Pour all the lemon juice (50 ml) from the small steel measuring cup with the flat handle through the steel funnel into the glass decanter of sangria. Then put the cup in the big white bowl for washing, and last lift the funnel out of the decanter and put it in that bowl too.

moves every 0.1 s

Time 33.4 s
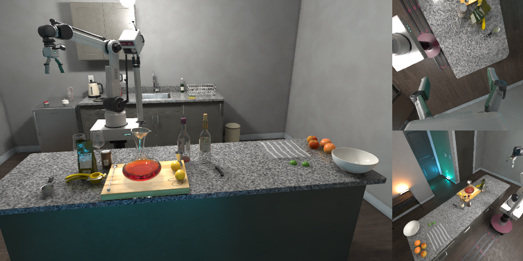C519 R278547653507599491488492401126e333511769

hold
B500496500
B500486500
B500473500
B500460500
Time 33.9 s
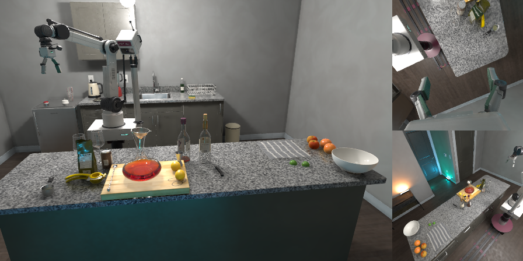C519 R271547652507599491488492401126e328511768

B500449500
B500442500
B500438500
B500437500
B500439500
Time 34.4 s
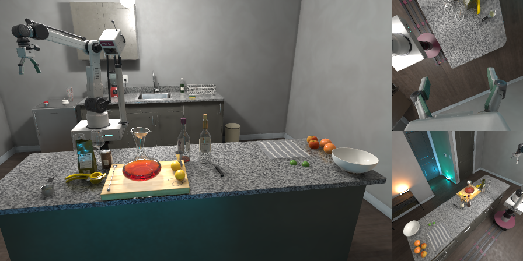C519 R239547648507599491488492401126e297511764

B500444500
B500453500
B500464500
B500477500
B500490500
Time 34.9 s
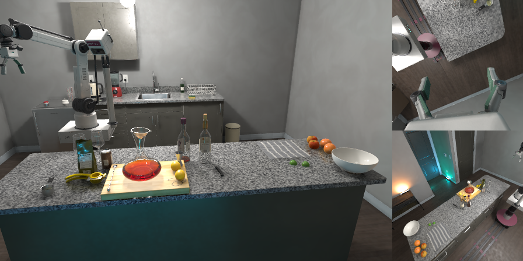C519 R218547645507599491488492401126e274511760

hold
hold
hold
hold
hold
hold
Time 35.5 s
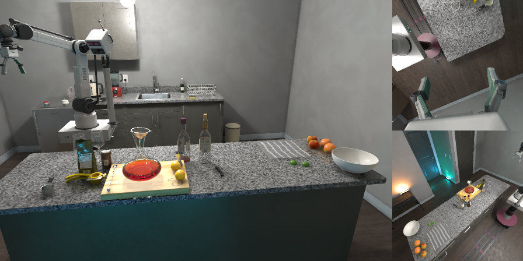C519 R219547645507599491488492401126e274511760

hold
R502503497500498500460
R506507493499496501460
R511514487498493502460
R516521480497490503460
R521529473495486505460
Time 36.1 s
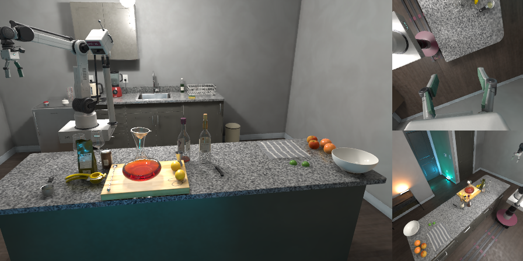C519 R221550642506599490494491401094e274511761

R526535466494483506460
R530540462493480506460
R532542460493479506470
R533543459493478506500
R533544459493478507500
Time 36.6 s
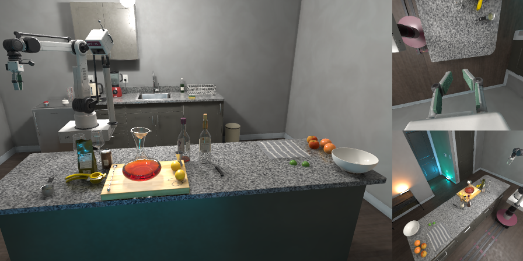C519 R234568625501598482525482405028e272511759

R534544459493478507500
R533543459493478507500
R533543458493478506500
R533543459493478506500
R534543459493478506500
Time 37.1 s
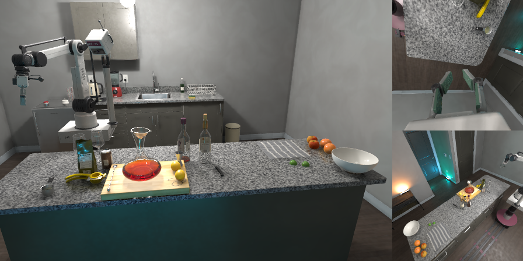C519 R248587608498596472556478420028e269511750

R534543458493478507500
R534543458493478507500
R533544459493478507500
R533543459493478506500
R533543459493478506500
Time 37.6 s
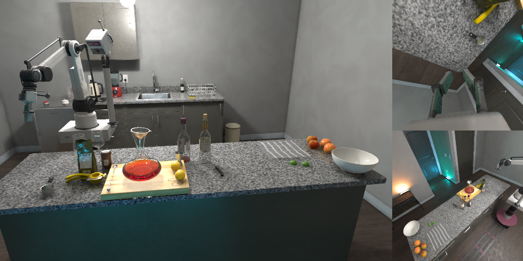C519 R263606590499592462581479445028e269512735

R534543459493478506500
R534544459493478507500
R534543459493478507500
R534543459493478507500
R533544461493478506500
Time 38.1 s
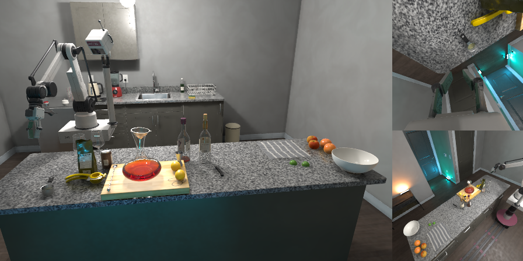C519 R277625572503588453596484476028e271517715

R532545464494478506500
R530547469494478506500
R528549473494479506500
R526551480494480506500
R523551485494481506500
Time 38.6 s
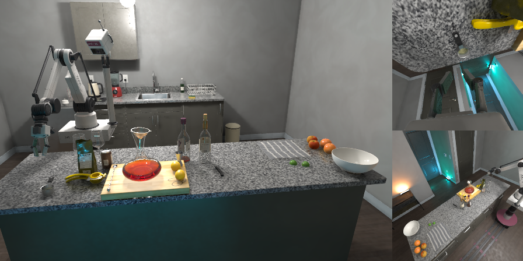C519 R290645558511584448599492509028e274527695

R519546490495483505500
R515539494496486504500
R511528496497490503500
R507519498498494502500
R504510499
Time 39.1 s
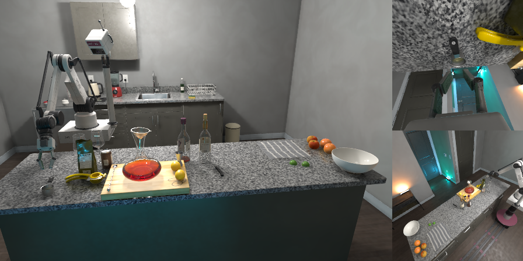C519 R296661555516582445596500528028e276534684

R502504500500498500500
hold
R500500500
hold
hold
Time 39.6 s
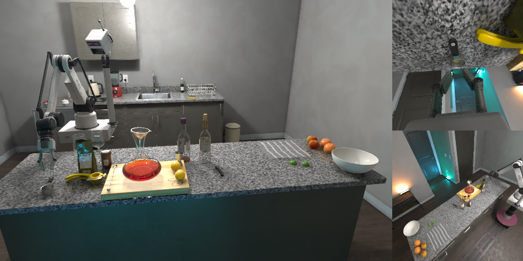C519 R297662555517582445595500530028e276535683

R500507500
R500515500500501500500
R500526500
R500534500500501501500
R500534501501501501500
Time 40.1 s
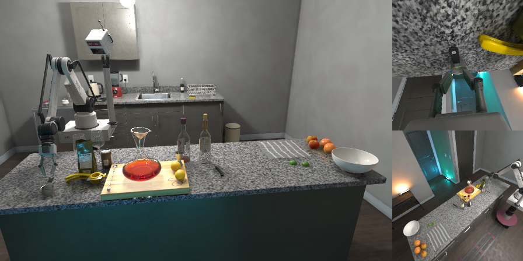C519 R297671555517582445596500529028e277538679

R500530501
R500523501
R500517501
R500512500500500500500
R500508500
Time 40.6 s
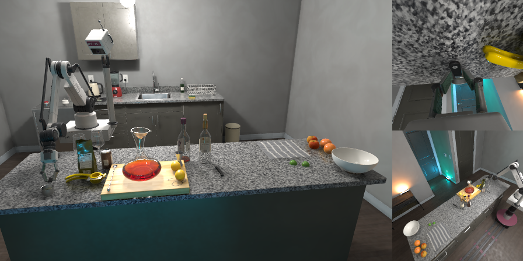C519 R297680555516582445596500528028e278544673

hold
hold
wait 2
R500500500500500500472
hold
hold
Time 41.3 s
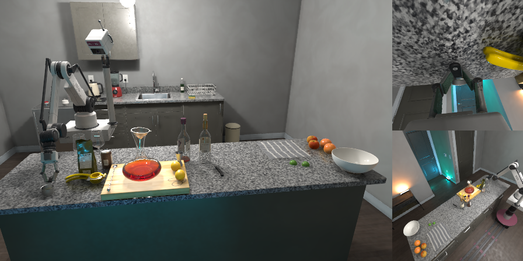C519 R297680556516582445596500528023e278544673

hold
hold
hold
hold
hold
R500497500
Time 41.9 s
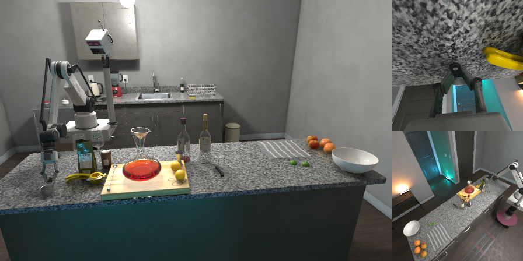C519 R297680556516582445596500528022e278544673

R500494500
R500492500
R500491500
hold
R500496500
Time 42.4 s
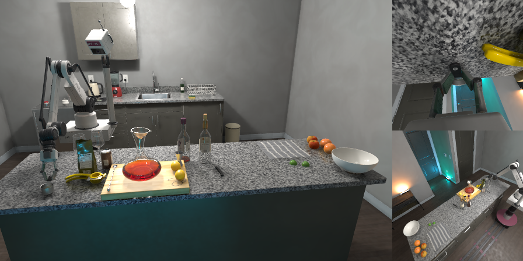C519 R297678555516582445596500528022e278543674

hold
hold
hold
R500496500
R500491500
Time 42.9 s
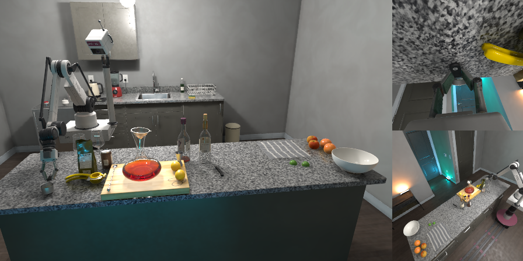C519 R297677555516582445596500528022e278542675

R500483500
R500475501
R502465501
R505457501
R511449500499498500500
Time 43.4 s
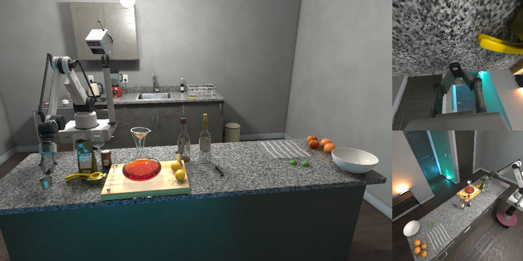C519 R297666556516582446596500528022e277536682

R517445500499497500500
R524443501499496499500
R530444502499496499500
R537446502499495499500
R543448502499493500500
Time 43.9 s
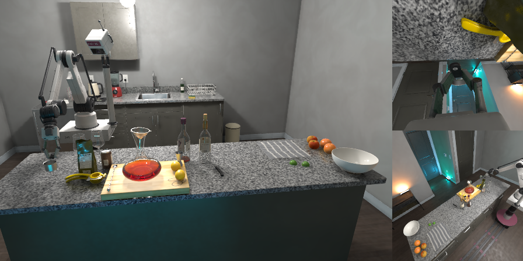C519 R308642556519582446594500534022e279527694

R547450503499492500500
R550453504499491500500
R553456504499491499500
R555459505499490499500
R558461506499489499500
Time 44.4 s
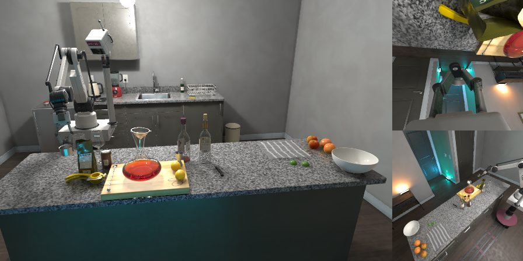C519 R329622558525582449589500545022e283524702

R559463507499489499500
R560464507499489499500
R560464507500489499500
R560465507500489499500
R559466507500489500500
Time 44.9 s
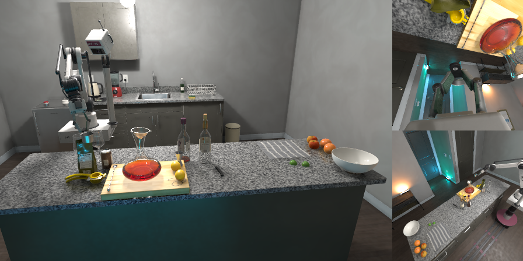C519 R355606560534582454581500559022e289524704

R558470506499490500500
R558474506499491499500
R556479506499493499500
R554483506499495499500
R550488505
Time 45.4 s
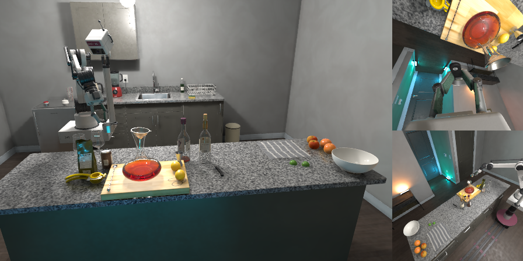C519 R379596563539582458573501569022e296527701

R545492504
R537496503
R530497503
R521498502
R514499502
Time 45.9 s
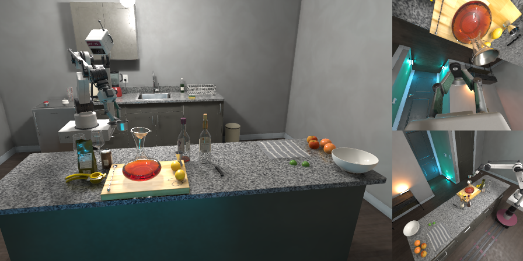C519 R395593564540582458572501569022e303530699

R507499501
hold
hold
hold
hold
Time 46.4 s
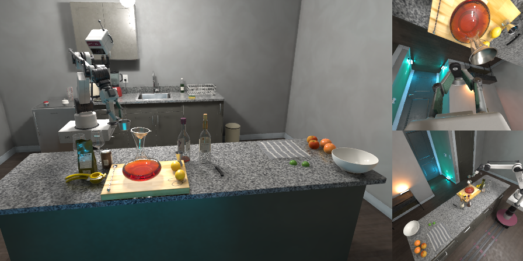C519 R397593565540582458572500569022e304531698

hold
hold
hold
hold
hold
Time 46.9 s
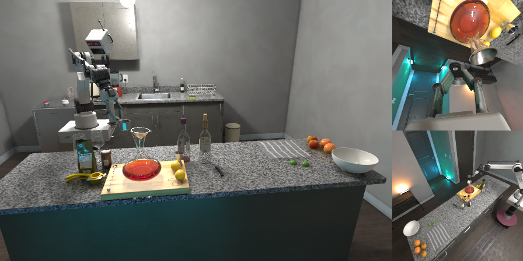C519 R397593565540582458572500569022e304531698

hold
hold
hold
hold
hold
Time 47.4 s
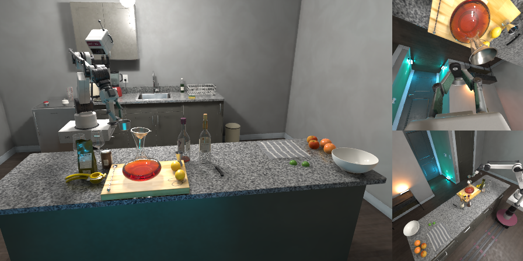C519 R397593565540582458572500569022e304531698

hold
hold
hold
hold
hold
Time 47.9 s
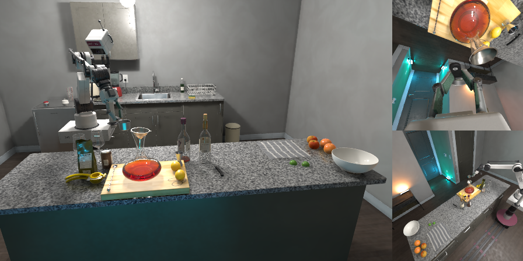C519 R397593565540582458572500569022e304531698

R501501502499500501500
R503502504497500503500
R507503509493500507500
R510504514490500510500
R514506519487499513500
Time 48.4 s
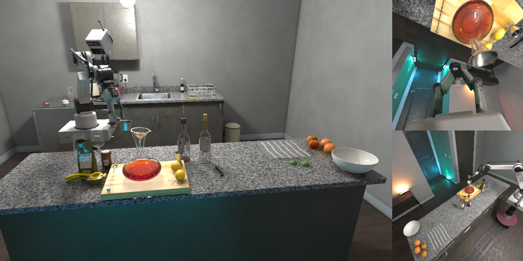C519 R399594567534581453572510569022e305530701

R515507521485499515500
R516508522484500517500
R516507521484500517500
R514505518485500515500
R511504514487500513500
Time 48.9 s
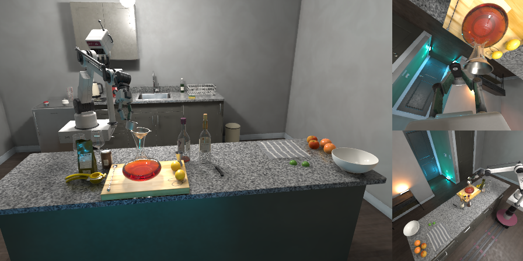C519 R405597576516575436565541564022e310528708

R507502510489500511500
R505501506491500510500
R503500504492500509500
R502500502492500508500
R502500502492500507500
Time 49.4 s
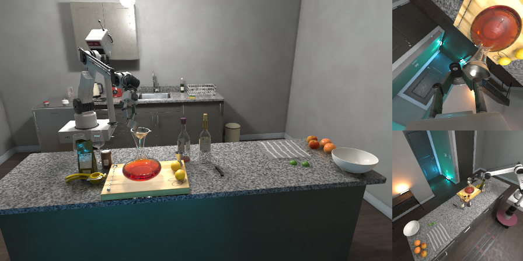C519 R407598579506567426558559557022e314529710

R501499501493500507500
R501499501494500506500
R501499500494500506500
R501500501494500506500
R500500500494500506500
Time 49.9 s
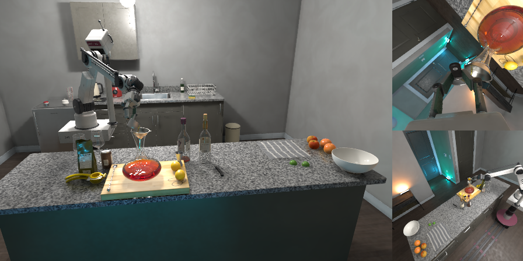C519 R408598579500559420552569551022e316530711

R500500500494500506500
R500499501494500505500
R501499501494500505500
R501500501494500506500
R501500501494500506500
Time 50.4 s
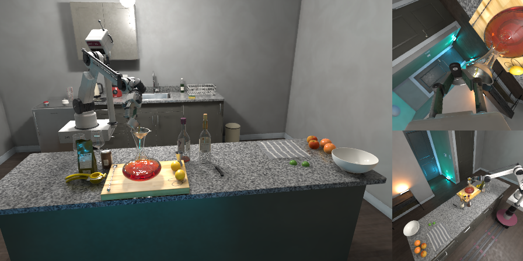C519 R408598579496553415546576545022e318531711

R501501501494500506500
R501501502494500506500
R502501502494500506500
R502501502493500507500
R502502502493500507500
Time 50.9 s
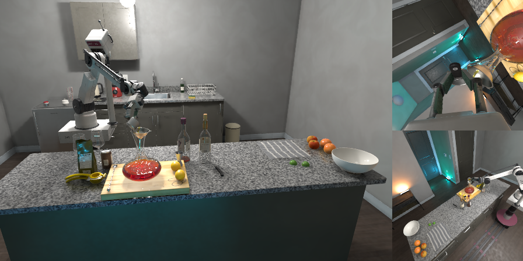C519 R409598580491544410538585537022e321532711

R502502502492500508500
R503503503492500508500
R504503503490500510500
R504504504489501511500
R504504504488501512500
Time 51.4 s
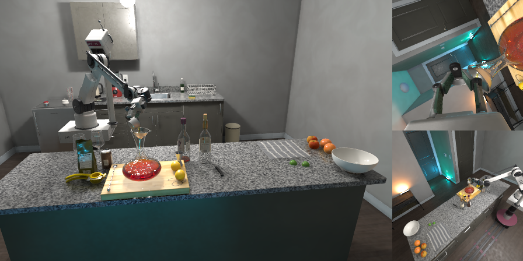C519 R410599581486532406527592527022e325535710

R505504505487500512500
R505503505486500514500
R505503505485500515500
R505502505484500516500
R505502505484500517500
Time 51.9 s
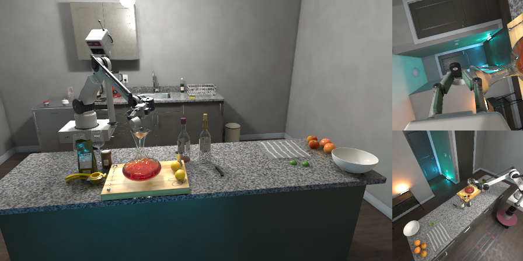C519 R412601583482506402505600506022e332541708

R505501505484500517500
R505501504484500516500
R504501504486500513500
R503501503489500510500
R501500502493500507500
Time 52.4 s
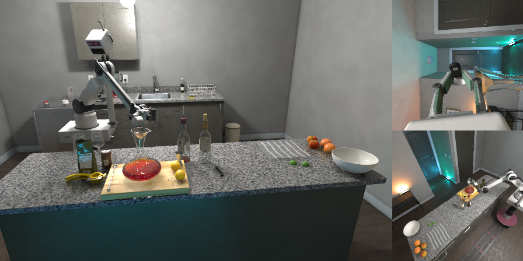C519 R414602585483482403484597484022e338548705

hold
hold
hold
hold
hold
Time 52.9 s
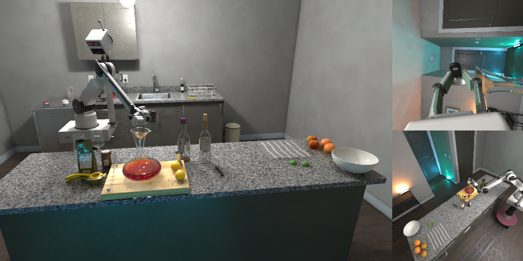C519 R414601585484478404480596481022e338549704

hold
hold
hold
hold
hold
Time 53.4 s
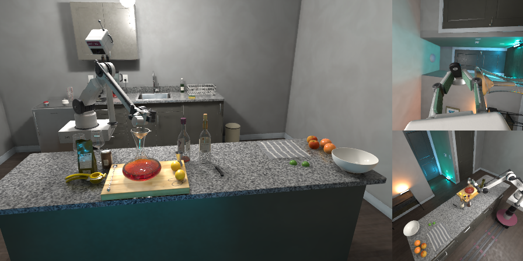C519 R414601585484478404481596481022e338549704

hold
R500499499501501499500
R500499499502501497500
R500498499506501493500
R499496499509500490500
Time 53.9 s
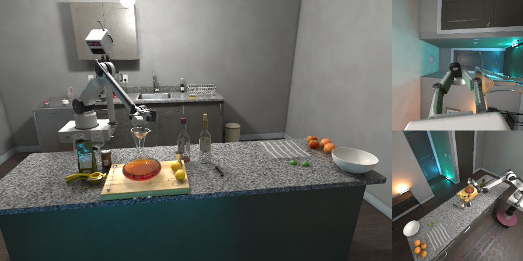C519 R414601585482481403483597484022e338548705

R497494498513500487500
R496494497515500485500
R496493497516500483500
R497493497516500483500
R498491498516500483500
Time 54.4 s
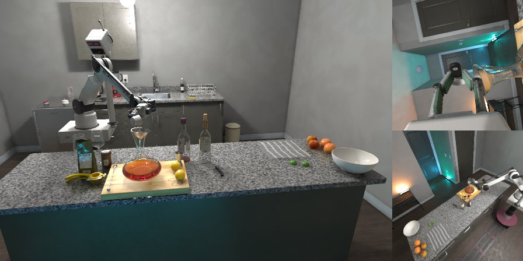C519 R413599583481506402505600505022e332541709

R498490498516500483500
R498489499516500482500
R499489499516500482500
R501489500515501482500
R503491501514503482500
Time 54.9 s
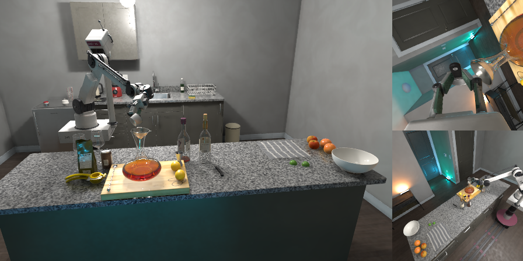C519 R412594583486534407531591528022e324534712

R506494502513505482500
R508496503511507481500
R511498504510509481500
R512499505510510481500
R513499506510510481500
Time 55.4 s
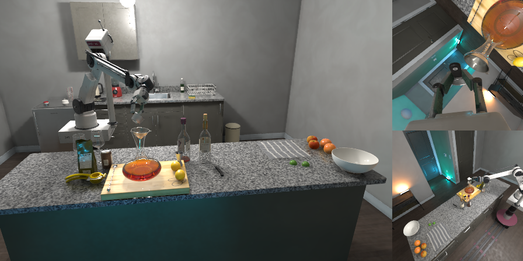C519 R416593584488553416558573538022e323533712

R513499506510510481500
R512499506509511481500
R512499505509511481500
R512499505509511481500
R513499505510510481500
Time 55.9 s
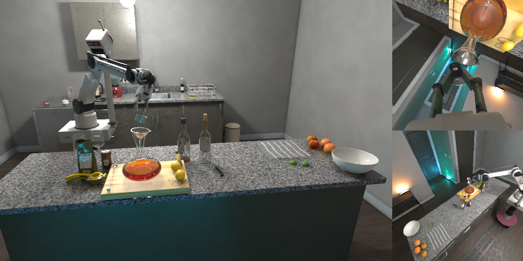C519 R421592587492567426581548535022e325535710

R513499505510510481500
R513499505510510481500
R513498505509511481500
R512498505509511481500
R511498505509510483500
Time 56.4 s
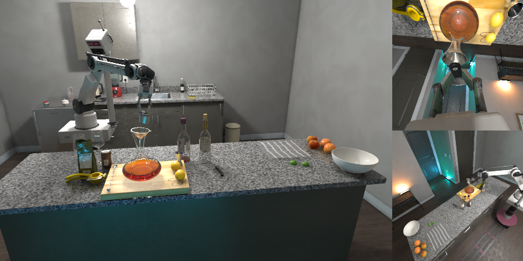C519 R427592589502578437595518525022e325537708

R510499504508508485500
R508499503506506488500
R506499503504504492500
hold
hold
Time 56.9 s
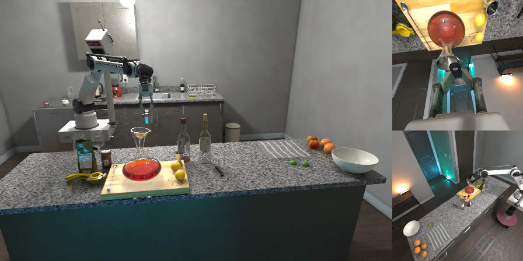C519 R430591590510582444598501518022e325537707

R500500500500500499500
hold
hold
hold
B500501500
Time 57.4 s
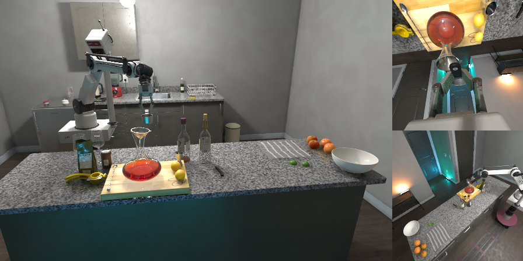C519 R430591590510582444598500518022e325537707

B500504500
B500508500
B500511500
B500515500
B500519500
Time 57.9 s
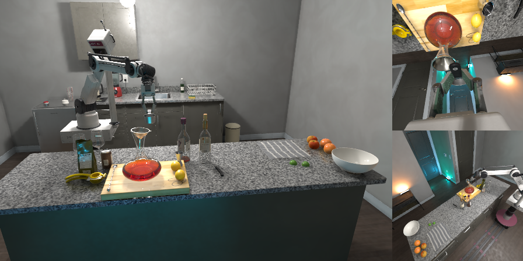C519 R434591591510582444598500518022e329537707

B500523500
B500527500
B500530500
B500534500
B500537500
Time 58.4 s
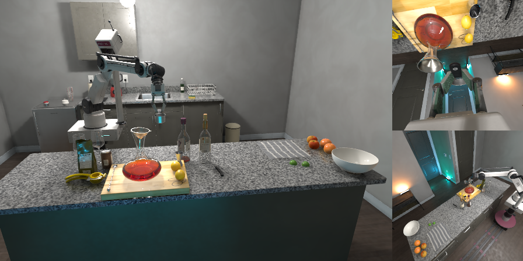C519 R449591593510582444598500518022e344537710

B500541500
B500544500
B500547500
B500550500
B500553500
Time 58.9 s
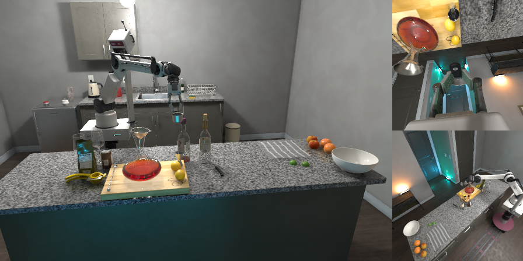C519 R473591596510582444598500518022e368537713

B500556500
B500558499
B500561499
B500563500
B500566500
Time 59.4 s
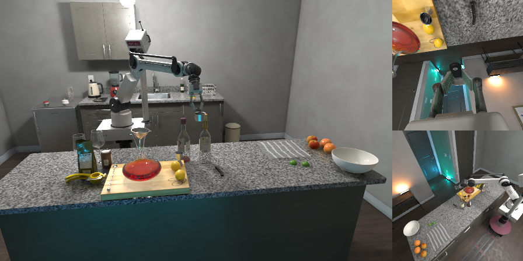C519 R501591600510582444598500517022e399537717

B500568500
B500569500
B499570500
B499572500
B500574500
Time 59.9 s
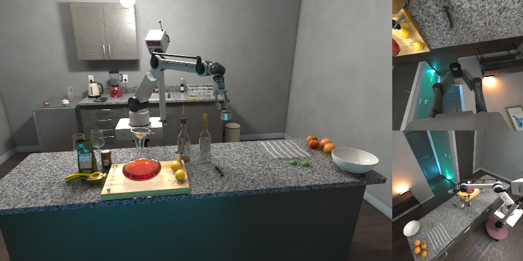C519 R537591605510582444598500517022e436537723

B500575500
B500576500
B500576500
B500577500
B500577499
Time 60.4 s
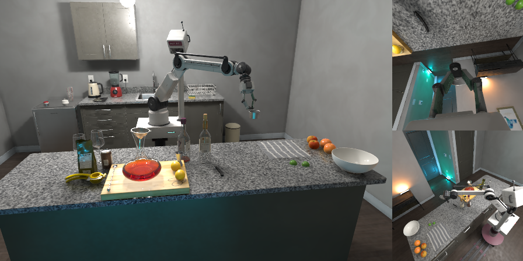C519 R582591612510582444598500517022e477537728

B500577499
B500577500
B499577500
B499576500
B500575500
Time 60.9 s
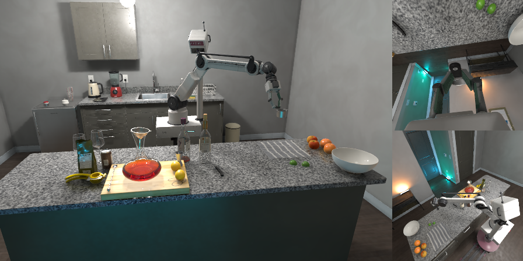C519 R623591618510582444598500517022e518537734

B500574500
B500574500
B500573500
B499571500
B499569500
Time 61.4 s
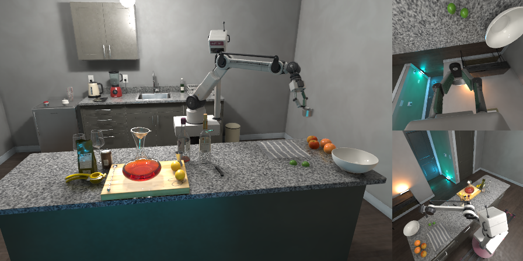C519 R662592623510582444598500517022e557537740

B500567500
B500565500
B500563499
B500561499
B500558500
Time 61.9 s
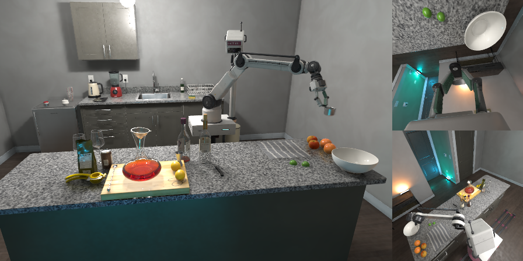C519 R693591627510582444599500517022e591537745

B500555500
B499553500
B499550500
B500547500
B500544500
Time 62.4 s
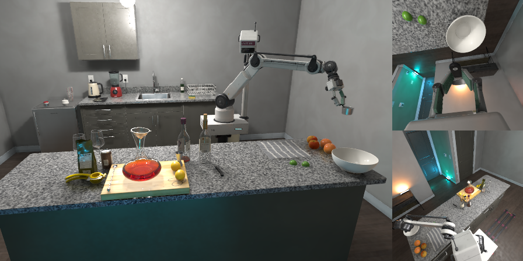C519 R722591632510582444599500517022e619537749

B500540500
B500537500
B500533500
B500530500
B499526500
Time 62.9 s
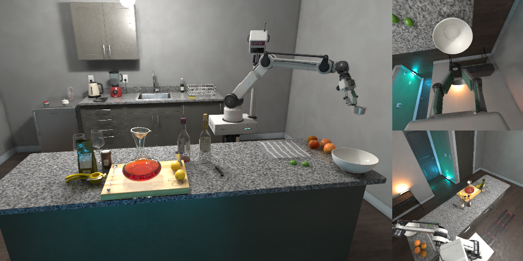C519 R743591634510582444599500517022e638537751

B499523500
B500519500
B501515500
B500511500
B499507500
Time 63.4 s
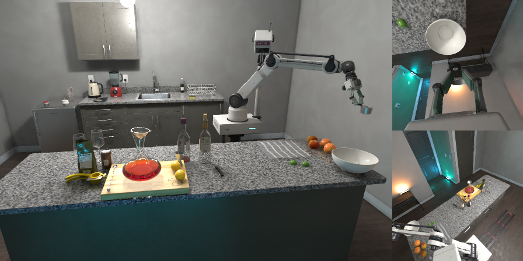C519 R752592635510582444599500517022e648537753

hold
hold
hold
hold
hold
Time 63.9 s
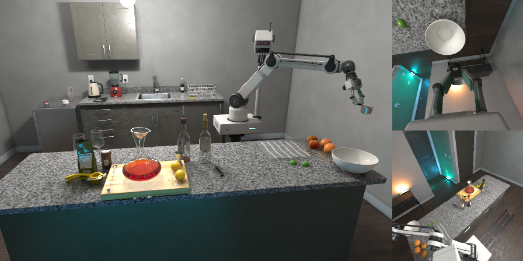C519 R753591636510582444599500517022e648537753

hold
hold
R499506498
R498514496
R496527492
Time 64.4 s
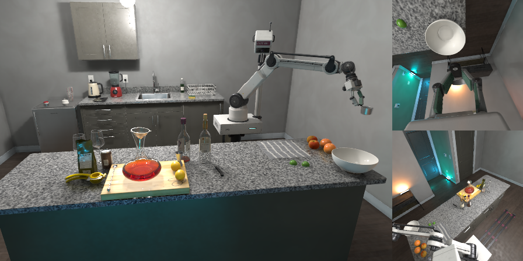C519 R753593635510582444599500517022e648537753

R495539489
R494551485
R493559483
R492563482
R492564482
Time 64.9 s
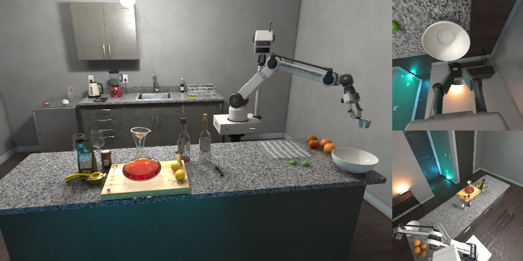C519 R750614629510582443598500517022e650541748

R491564482
R491564482
R492563482
R492563482
R493562483
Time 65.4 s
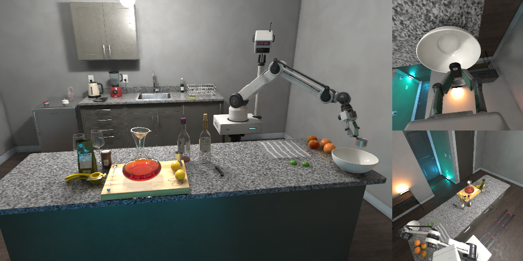C519 R747642621510582443599500517022e654550740

R493561485
R495559490
R497557493
R498551497
R499544499
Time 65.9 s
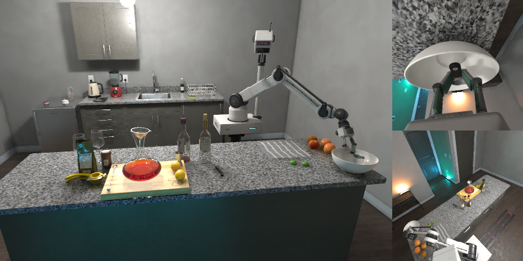C519 R745667617510582443599500517022e659562732

R500533500
R500523500
R500514500
R500508500
R500504500
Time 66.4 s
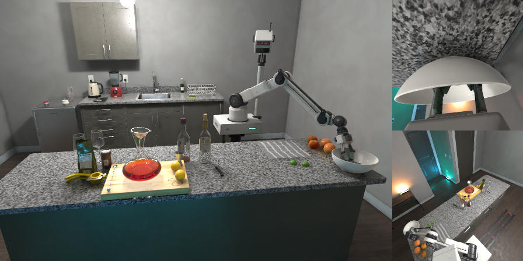C519 R744678617510582444599500517022e661567730

hold
hold
hold
R500500500500499500510
R500500500500500500509
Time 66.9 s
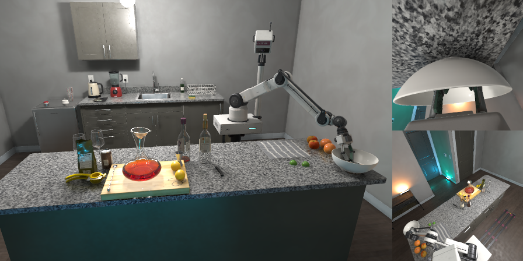C519 R745678617510582444598500517025e662567729

hold
hold
hold
hold
R500493500500500500540
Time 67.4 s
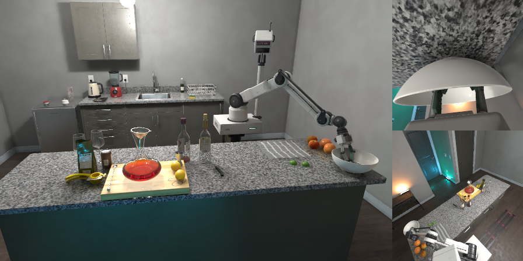C519 R744678617510582444599500517031e662567729

R500486500500500500540
R499472500500500500540
R497461500500500500540
R489452499499502500540
R480449497499504500539
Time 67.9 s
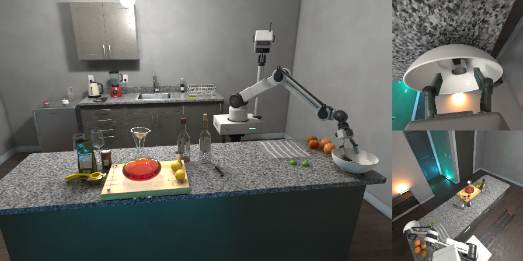C519 R743666617510582444599500517086e658561732

R466452495499507501500
R455458493499509501500
R445463492498511501500
R440466491498512501500
R437468491498513501500
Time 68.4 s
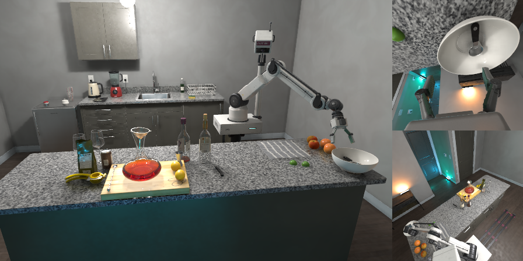C519 R724648614501581441600501504110e648547737

R437469491498513501500
R436470491498514501500
R436471491498513501500
R435474491499513502500
R434476490499513502500
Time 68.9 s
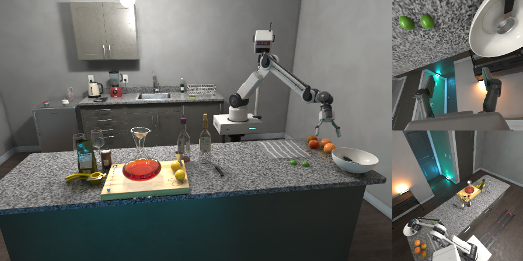C519 R697635610489580440599502484110e635537741

R433477490499513501500
R433478490498513501500
R432478491498513501500
R433478491498513502500
R433478491498513502500
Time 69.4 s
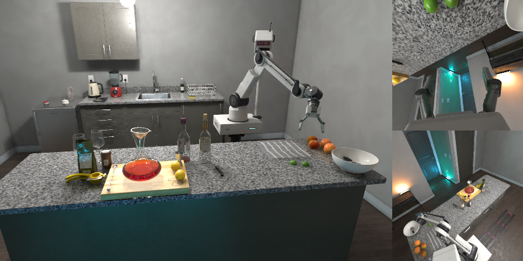C519 R668625606477578442594502466110e624530744

R433478490498513502500
R433478491498513501500
R433478490498513501500
R433478491499513501500
R433478491499513501500
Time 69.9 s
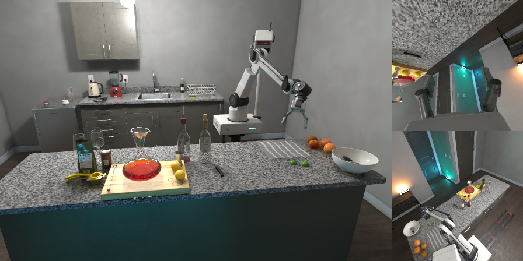C519 R639616602465576446586503449110e615527746

R433480491499513502500
R432481491498513502500
R432483491498513502500
R432485490498513501500
R431487490498513501500
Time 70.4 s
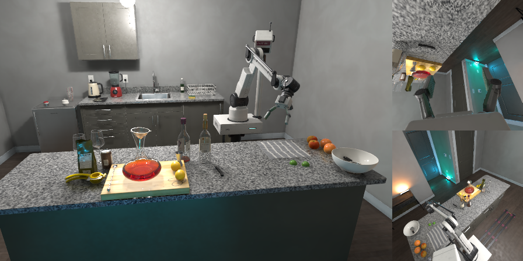C519 R610608598454575452575503433110e607525745

R430488491498513501500
R430490491498512502500
R431490491498512502500
R431490491498512501500
R431490491499513501500
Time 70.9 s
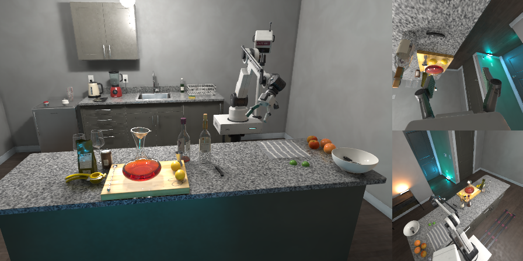C519 R580603594445573459561502421110e600527742

R430489491499513501500
R431489490498513502500
R431490490498512502500
R432490491498512501500
R436491492498511501500
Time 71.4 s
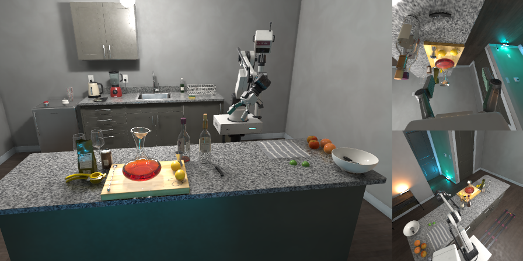C519 R551599590438572469545501411110e592531735

R444492493499510501500
R458493495499508501500
R472495496499505501500
R485497498499503501500
hold
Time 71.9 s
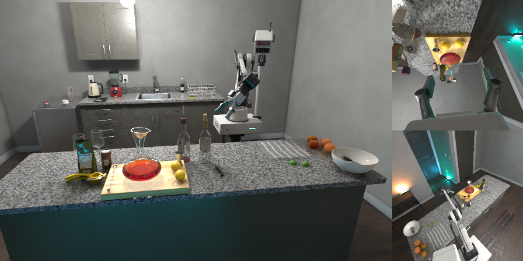C519 R533596588434571475535500406110e587535729

hold
hold
hold
B500495500
B500486500
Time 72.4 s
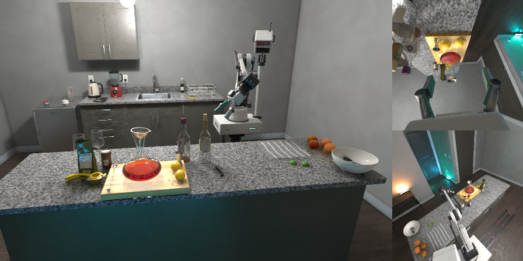C519 R533596588433570475535500406110e586535729

B501476500
B501467500
B500459501
B500451501
B500444501
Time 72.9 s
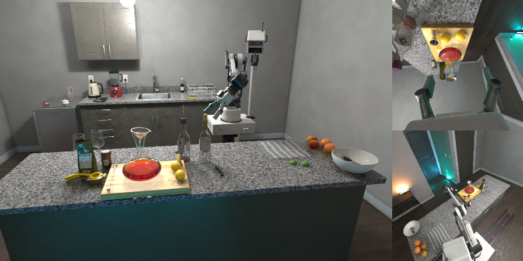C519 R514596585433570475535500406110e568535726

B500439501
B500435501
B500432501
B501430501
B500431501
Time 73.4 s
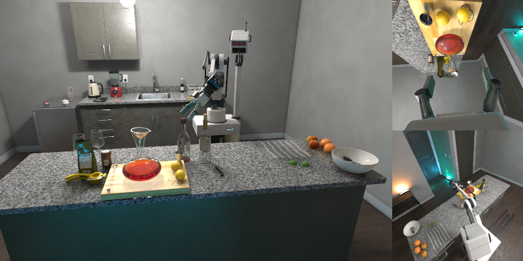C519 R484596580434570475535500406110e533535721

B499432501
B500435500
B501439500
B500445501
B499452501
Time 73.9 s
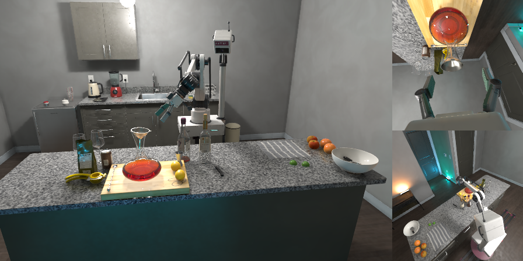C519 R447596574434571475535500406110e499535717

B500459501
R501501499 B501467500
B500476500
B499486500
hold
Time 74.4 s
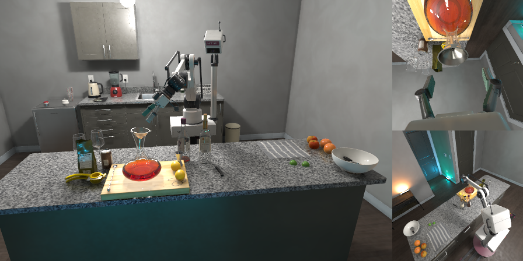C519 R431596572434571474536499407110e484535714

hold
hold
hold
hold
hold
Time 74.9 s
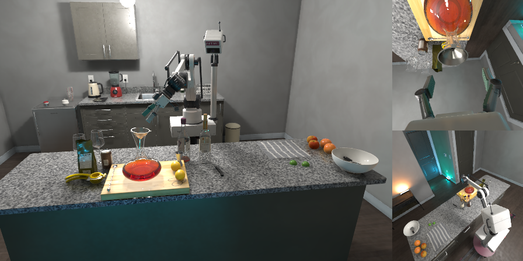C519 R431596572434570474536500407110e484535714

hold
R497504500
R494510500
R489519499
R485527499500501500500
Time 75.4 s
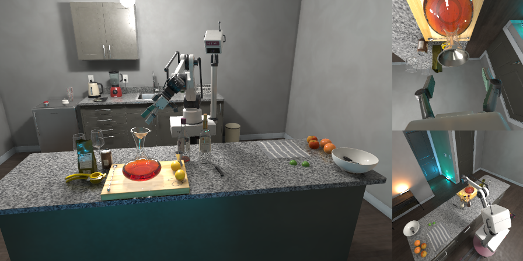C519 R430599572434570474536500407110e483536714

R483531499
R483532499
R486528498
R489523498
R493517498
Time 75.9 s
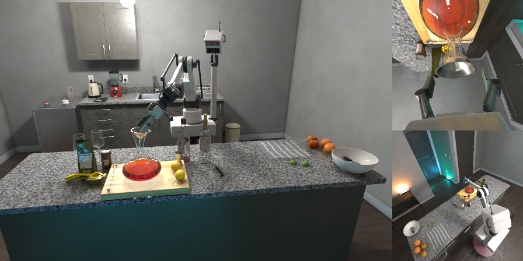C519 R423612571433570475535500406110e480539710

R496511499
hold
hold
hold
hold
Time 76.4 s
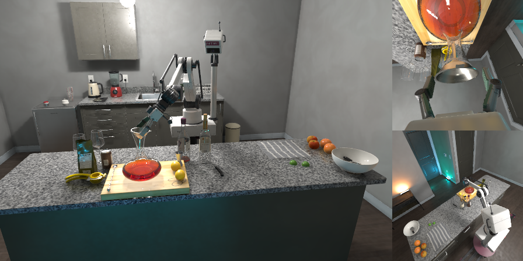C519 R422614571433570475535500406110e480540709

R500500500501500500460
R500500500501500500460
R500500500500500500460
R500500500500500500460
R500500500500500500490
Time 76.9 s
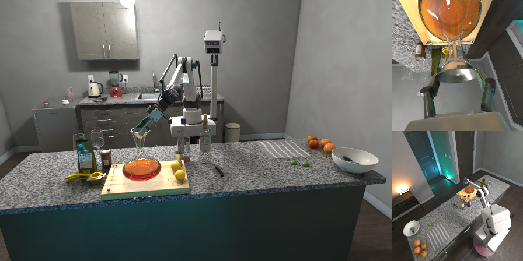C519 R422614571433571475535500406088e480540709

R500500500500500500490
R500500500500500500490
hold
hold
hold
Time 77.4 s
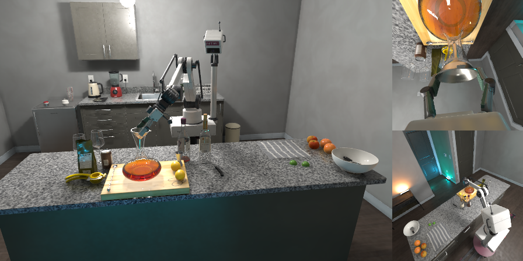C519 R422614571433571475535500406088e480540709

hold
hold
hold
hold
hold
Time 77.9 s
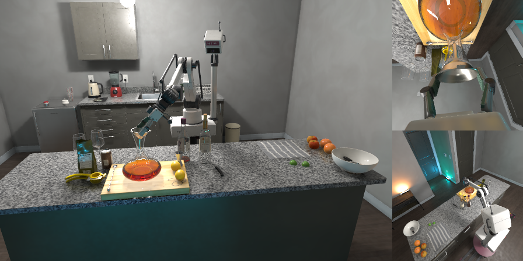C519 R422614571433571476535500406088e480540709

hold
hold
R500496500
R500492500
R501482500
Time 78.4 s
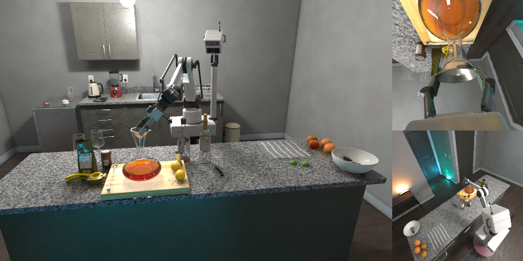C519 R422613571434571476535500406088e480540709

R502472501
R502458501
R503448501
R505441501
R509441501
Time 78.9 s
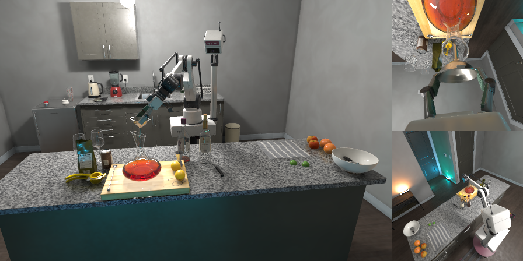C519 R423596571434571476535500406088e481537713

R519447502
R530457503
R544472504500500500500
R555485504500500499500
R562496505500501497500
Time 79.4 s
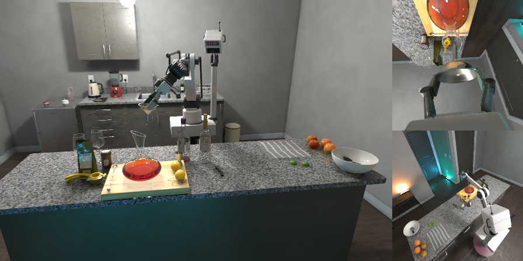C519 R437579572434571475535500406088e486534716

R565504506501501495500
R566511505502501492500
R566517505503501489500
R566520505504501488500
R566522505504501487500
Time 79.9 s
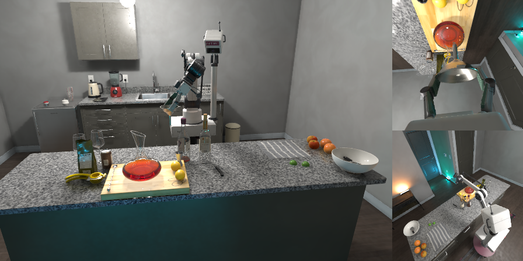C519 R465583575442579478533498406088e494534716

R567523505504501486500
R566523505504501486500
R566522505504501486500
R566523505504502486500
R566524505504502486500
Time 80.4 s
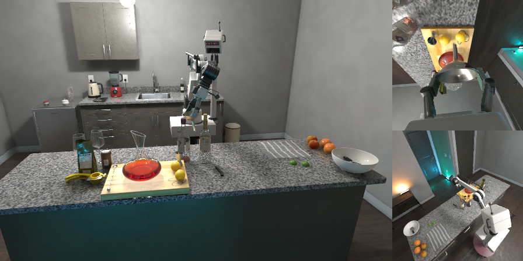C519 R494593577458589484531497405088e500536714

R565525505504502485500
R564526506505501483500
R564527505505501481500
R563529505506502480500
R564530505506502479500
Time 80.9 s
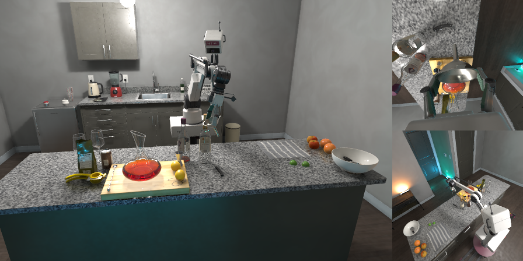C519 R521605579481598491528497404088e506540710

R563531505506502479500
R563531505505502478500
R563531505505502478500
R563531505506502478500
R563531505506502478500
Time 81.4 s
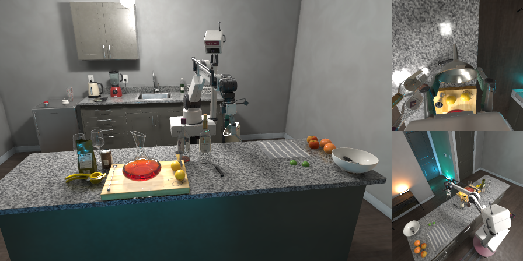C519 R549618581511599499524496403088e510545706

R563531504506502478500
R563530505506502478500
R563530505506502479500
R562530504506502479500
R561529504505503479500
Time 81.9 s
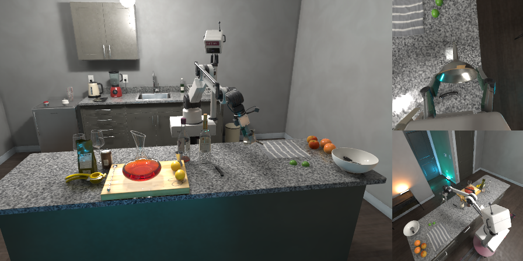C519 R576631584541591507520498402088e515553700

R556527503505502480500
R549523504504502483500
R536518503503501487500
R524512501502501491500
R513506500
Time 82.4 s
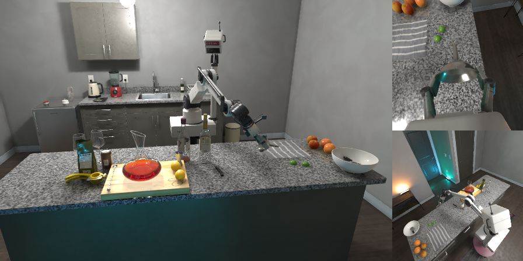C519 R595640585560579511518500402088e519560696

hold
hold
hold
hold
R500500500500500499500 B500502500
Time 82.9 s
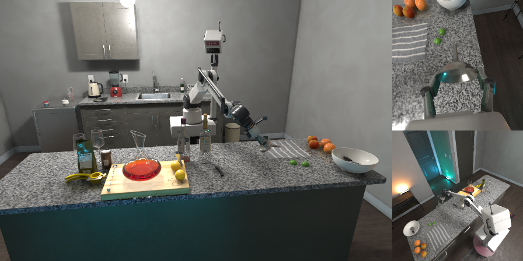C519 R597641585562578511518500402088e519561695

B500508500
B500516500
B500524500
B501532500
B501540499
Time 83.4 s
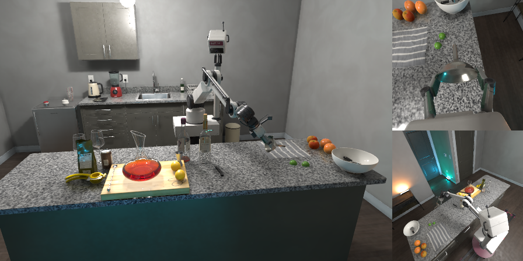C519 R606641586563577511518499402088e529561696

B500547499
B500553499
R500500500 B500558500
B500563500
B500566499
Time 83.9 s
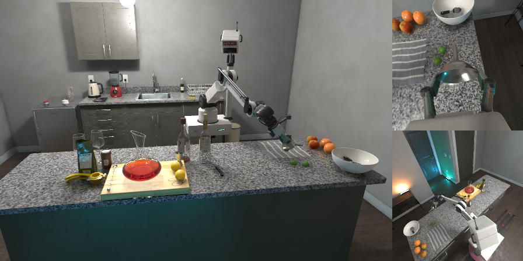C519 R635641590563577511517500402088e557561701

B500569499
B500571499
B500572499
B500571499
B500570500
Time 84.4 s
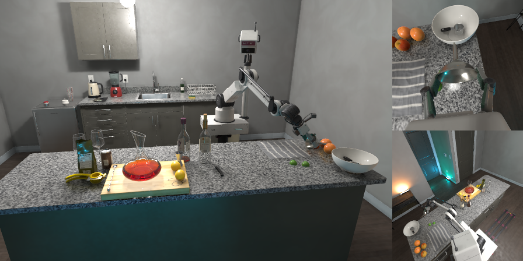C519 R672641595562577510517500401088e595561706

B500568500
B500565499
B500561499
B499556499
B499550500
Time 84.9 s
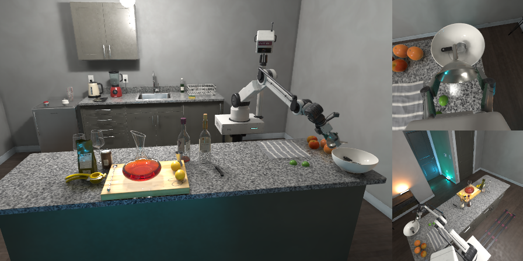C519 R705641600562577510517500401088e628561711

B500543500
B500536500
B500529499
B500521499
B500513500
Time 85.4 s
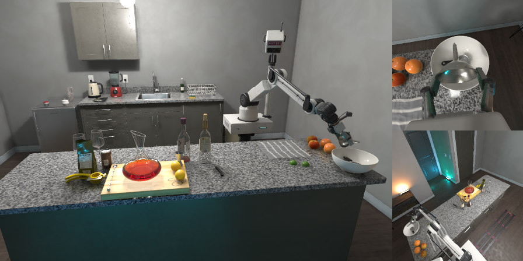C519 R723641602562578510517500401088e646561713

hold
hold
hold
hold
hold
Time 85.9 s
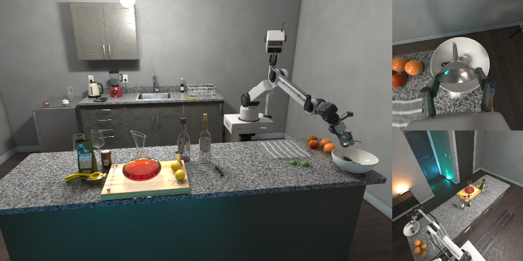C519 R724641602563577510517500401088e647561713

hold
R500501500500500500504
R503506501
R506513502
R512525504
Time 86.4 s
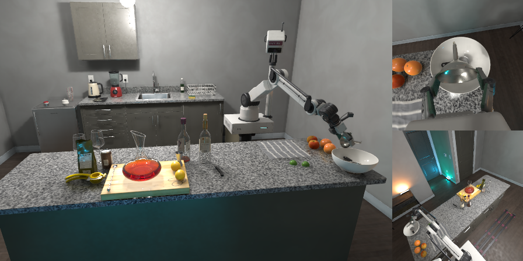C519 R725643603563577510517500401088e648562713

R518537505
R520548506500499501500
R518554506
R512553504
R507549502
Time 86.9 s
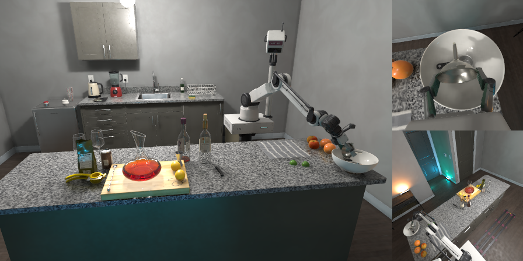C519 R732662605562578511517500402088e653570710

R504540501
R501532500
R500523500
R500517500
R500512500
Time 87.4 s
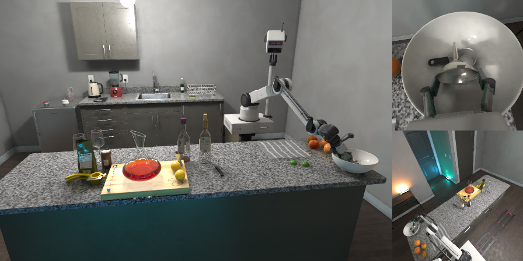C519 R733676605562578511517500402088e654577706

R500508500
hold
hold
hold
hold
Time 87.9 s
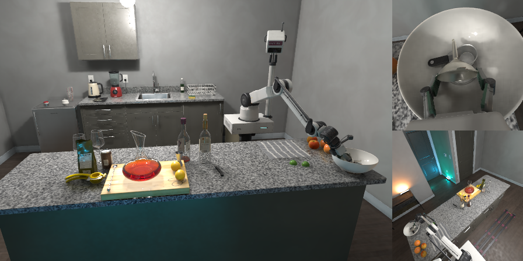C519 R733678605562577511518500402088e654578706

hold
hold
hold
hold
hold
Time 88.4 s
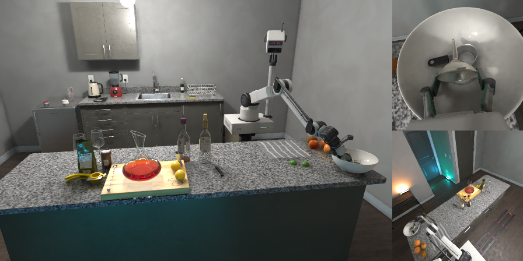C519 R733678605562578511518500402088e655578706

hold
R500501500500500500510
R500501500500500500509
hold
hold
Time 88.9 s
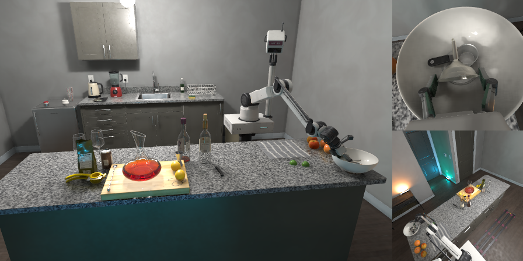C519 R733678605562578511518500402097e655578706

hold
hold
hold
hold
R500499500
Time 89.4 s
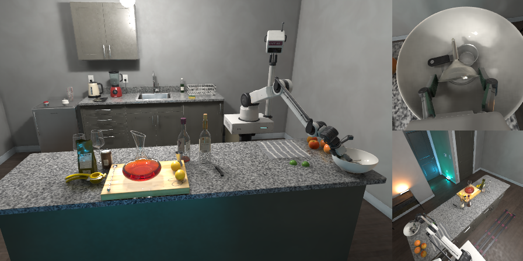C519 R733678605562578511518500402097e655578706

R499495500
R497489500
R494479499
R492469498500500501500
R490458498500500504500
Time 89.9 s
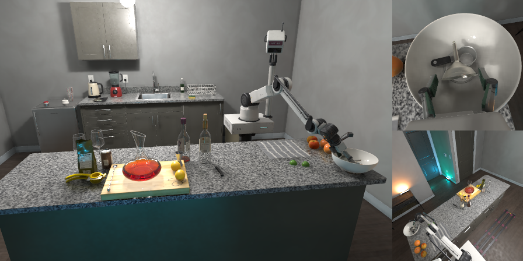C519 R731672605562578511518500402097e653575707

R489449498499500508500
R488442498498500513500
R488440498497500517500
R489444498497500518500
R491451499497500517500
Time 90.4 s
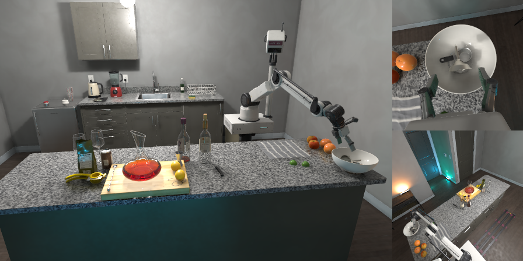C519 R727651604549587509518500402097e653563714

R493463499497500514500
R495474499498500510500
R498486500
hold
hold
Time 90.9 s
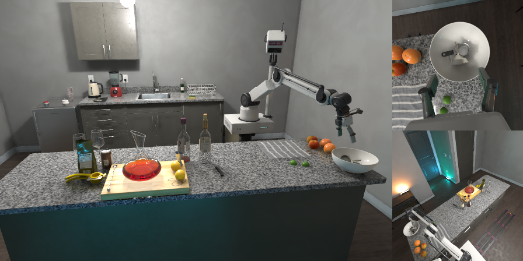C519 R724637604533594506518500402097e655561716

hold
hold
hold
hold
hold
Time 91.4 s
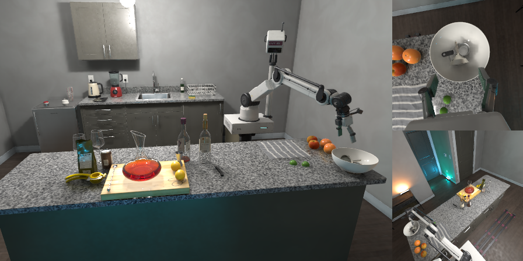C519 R724637604534594506518500402097e655560716

hold
hold
hold
hold
hold
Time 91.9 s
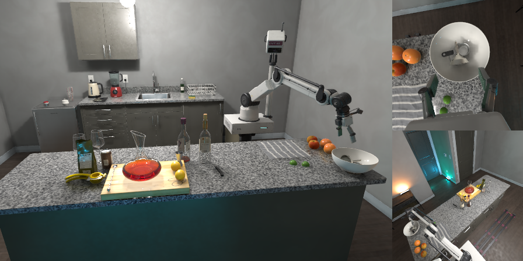C519 R724637604534594506518500402097e655560716

hold
hold
hold
hold
hold
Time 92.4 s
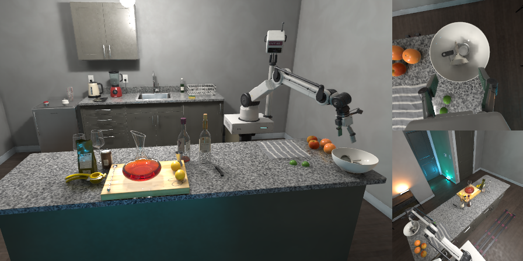C519 R724637604534594506518500402097e655560716

done
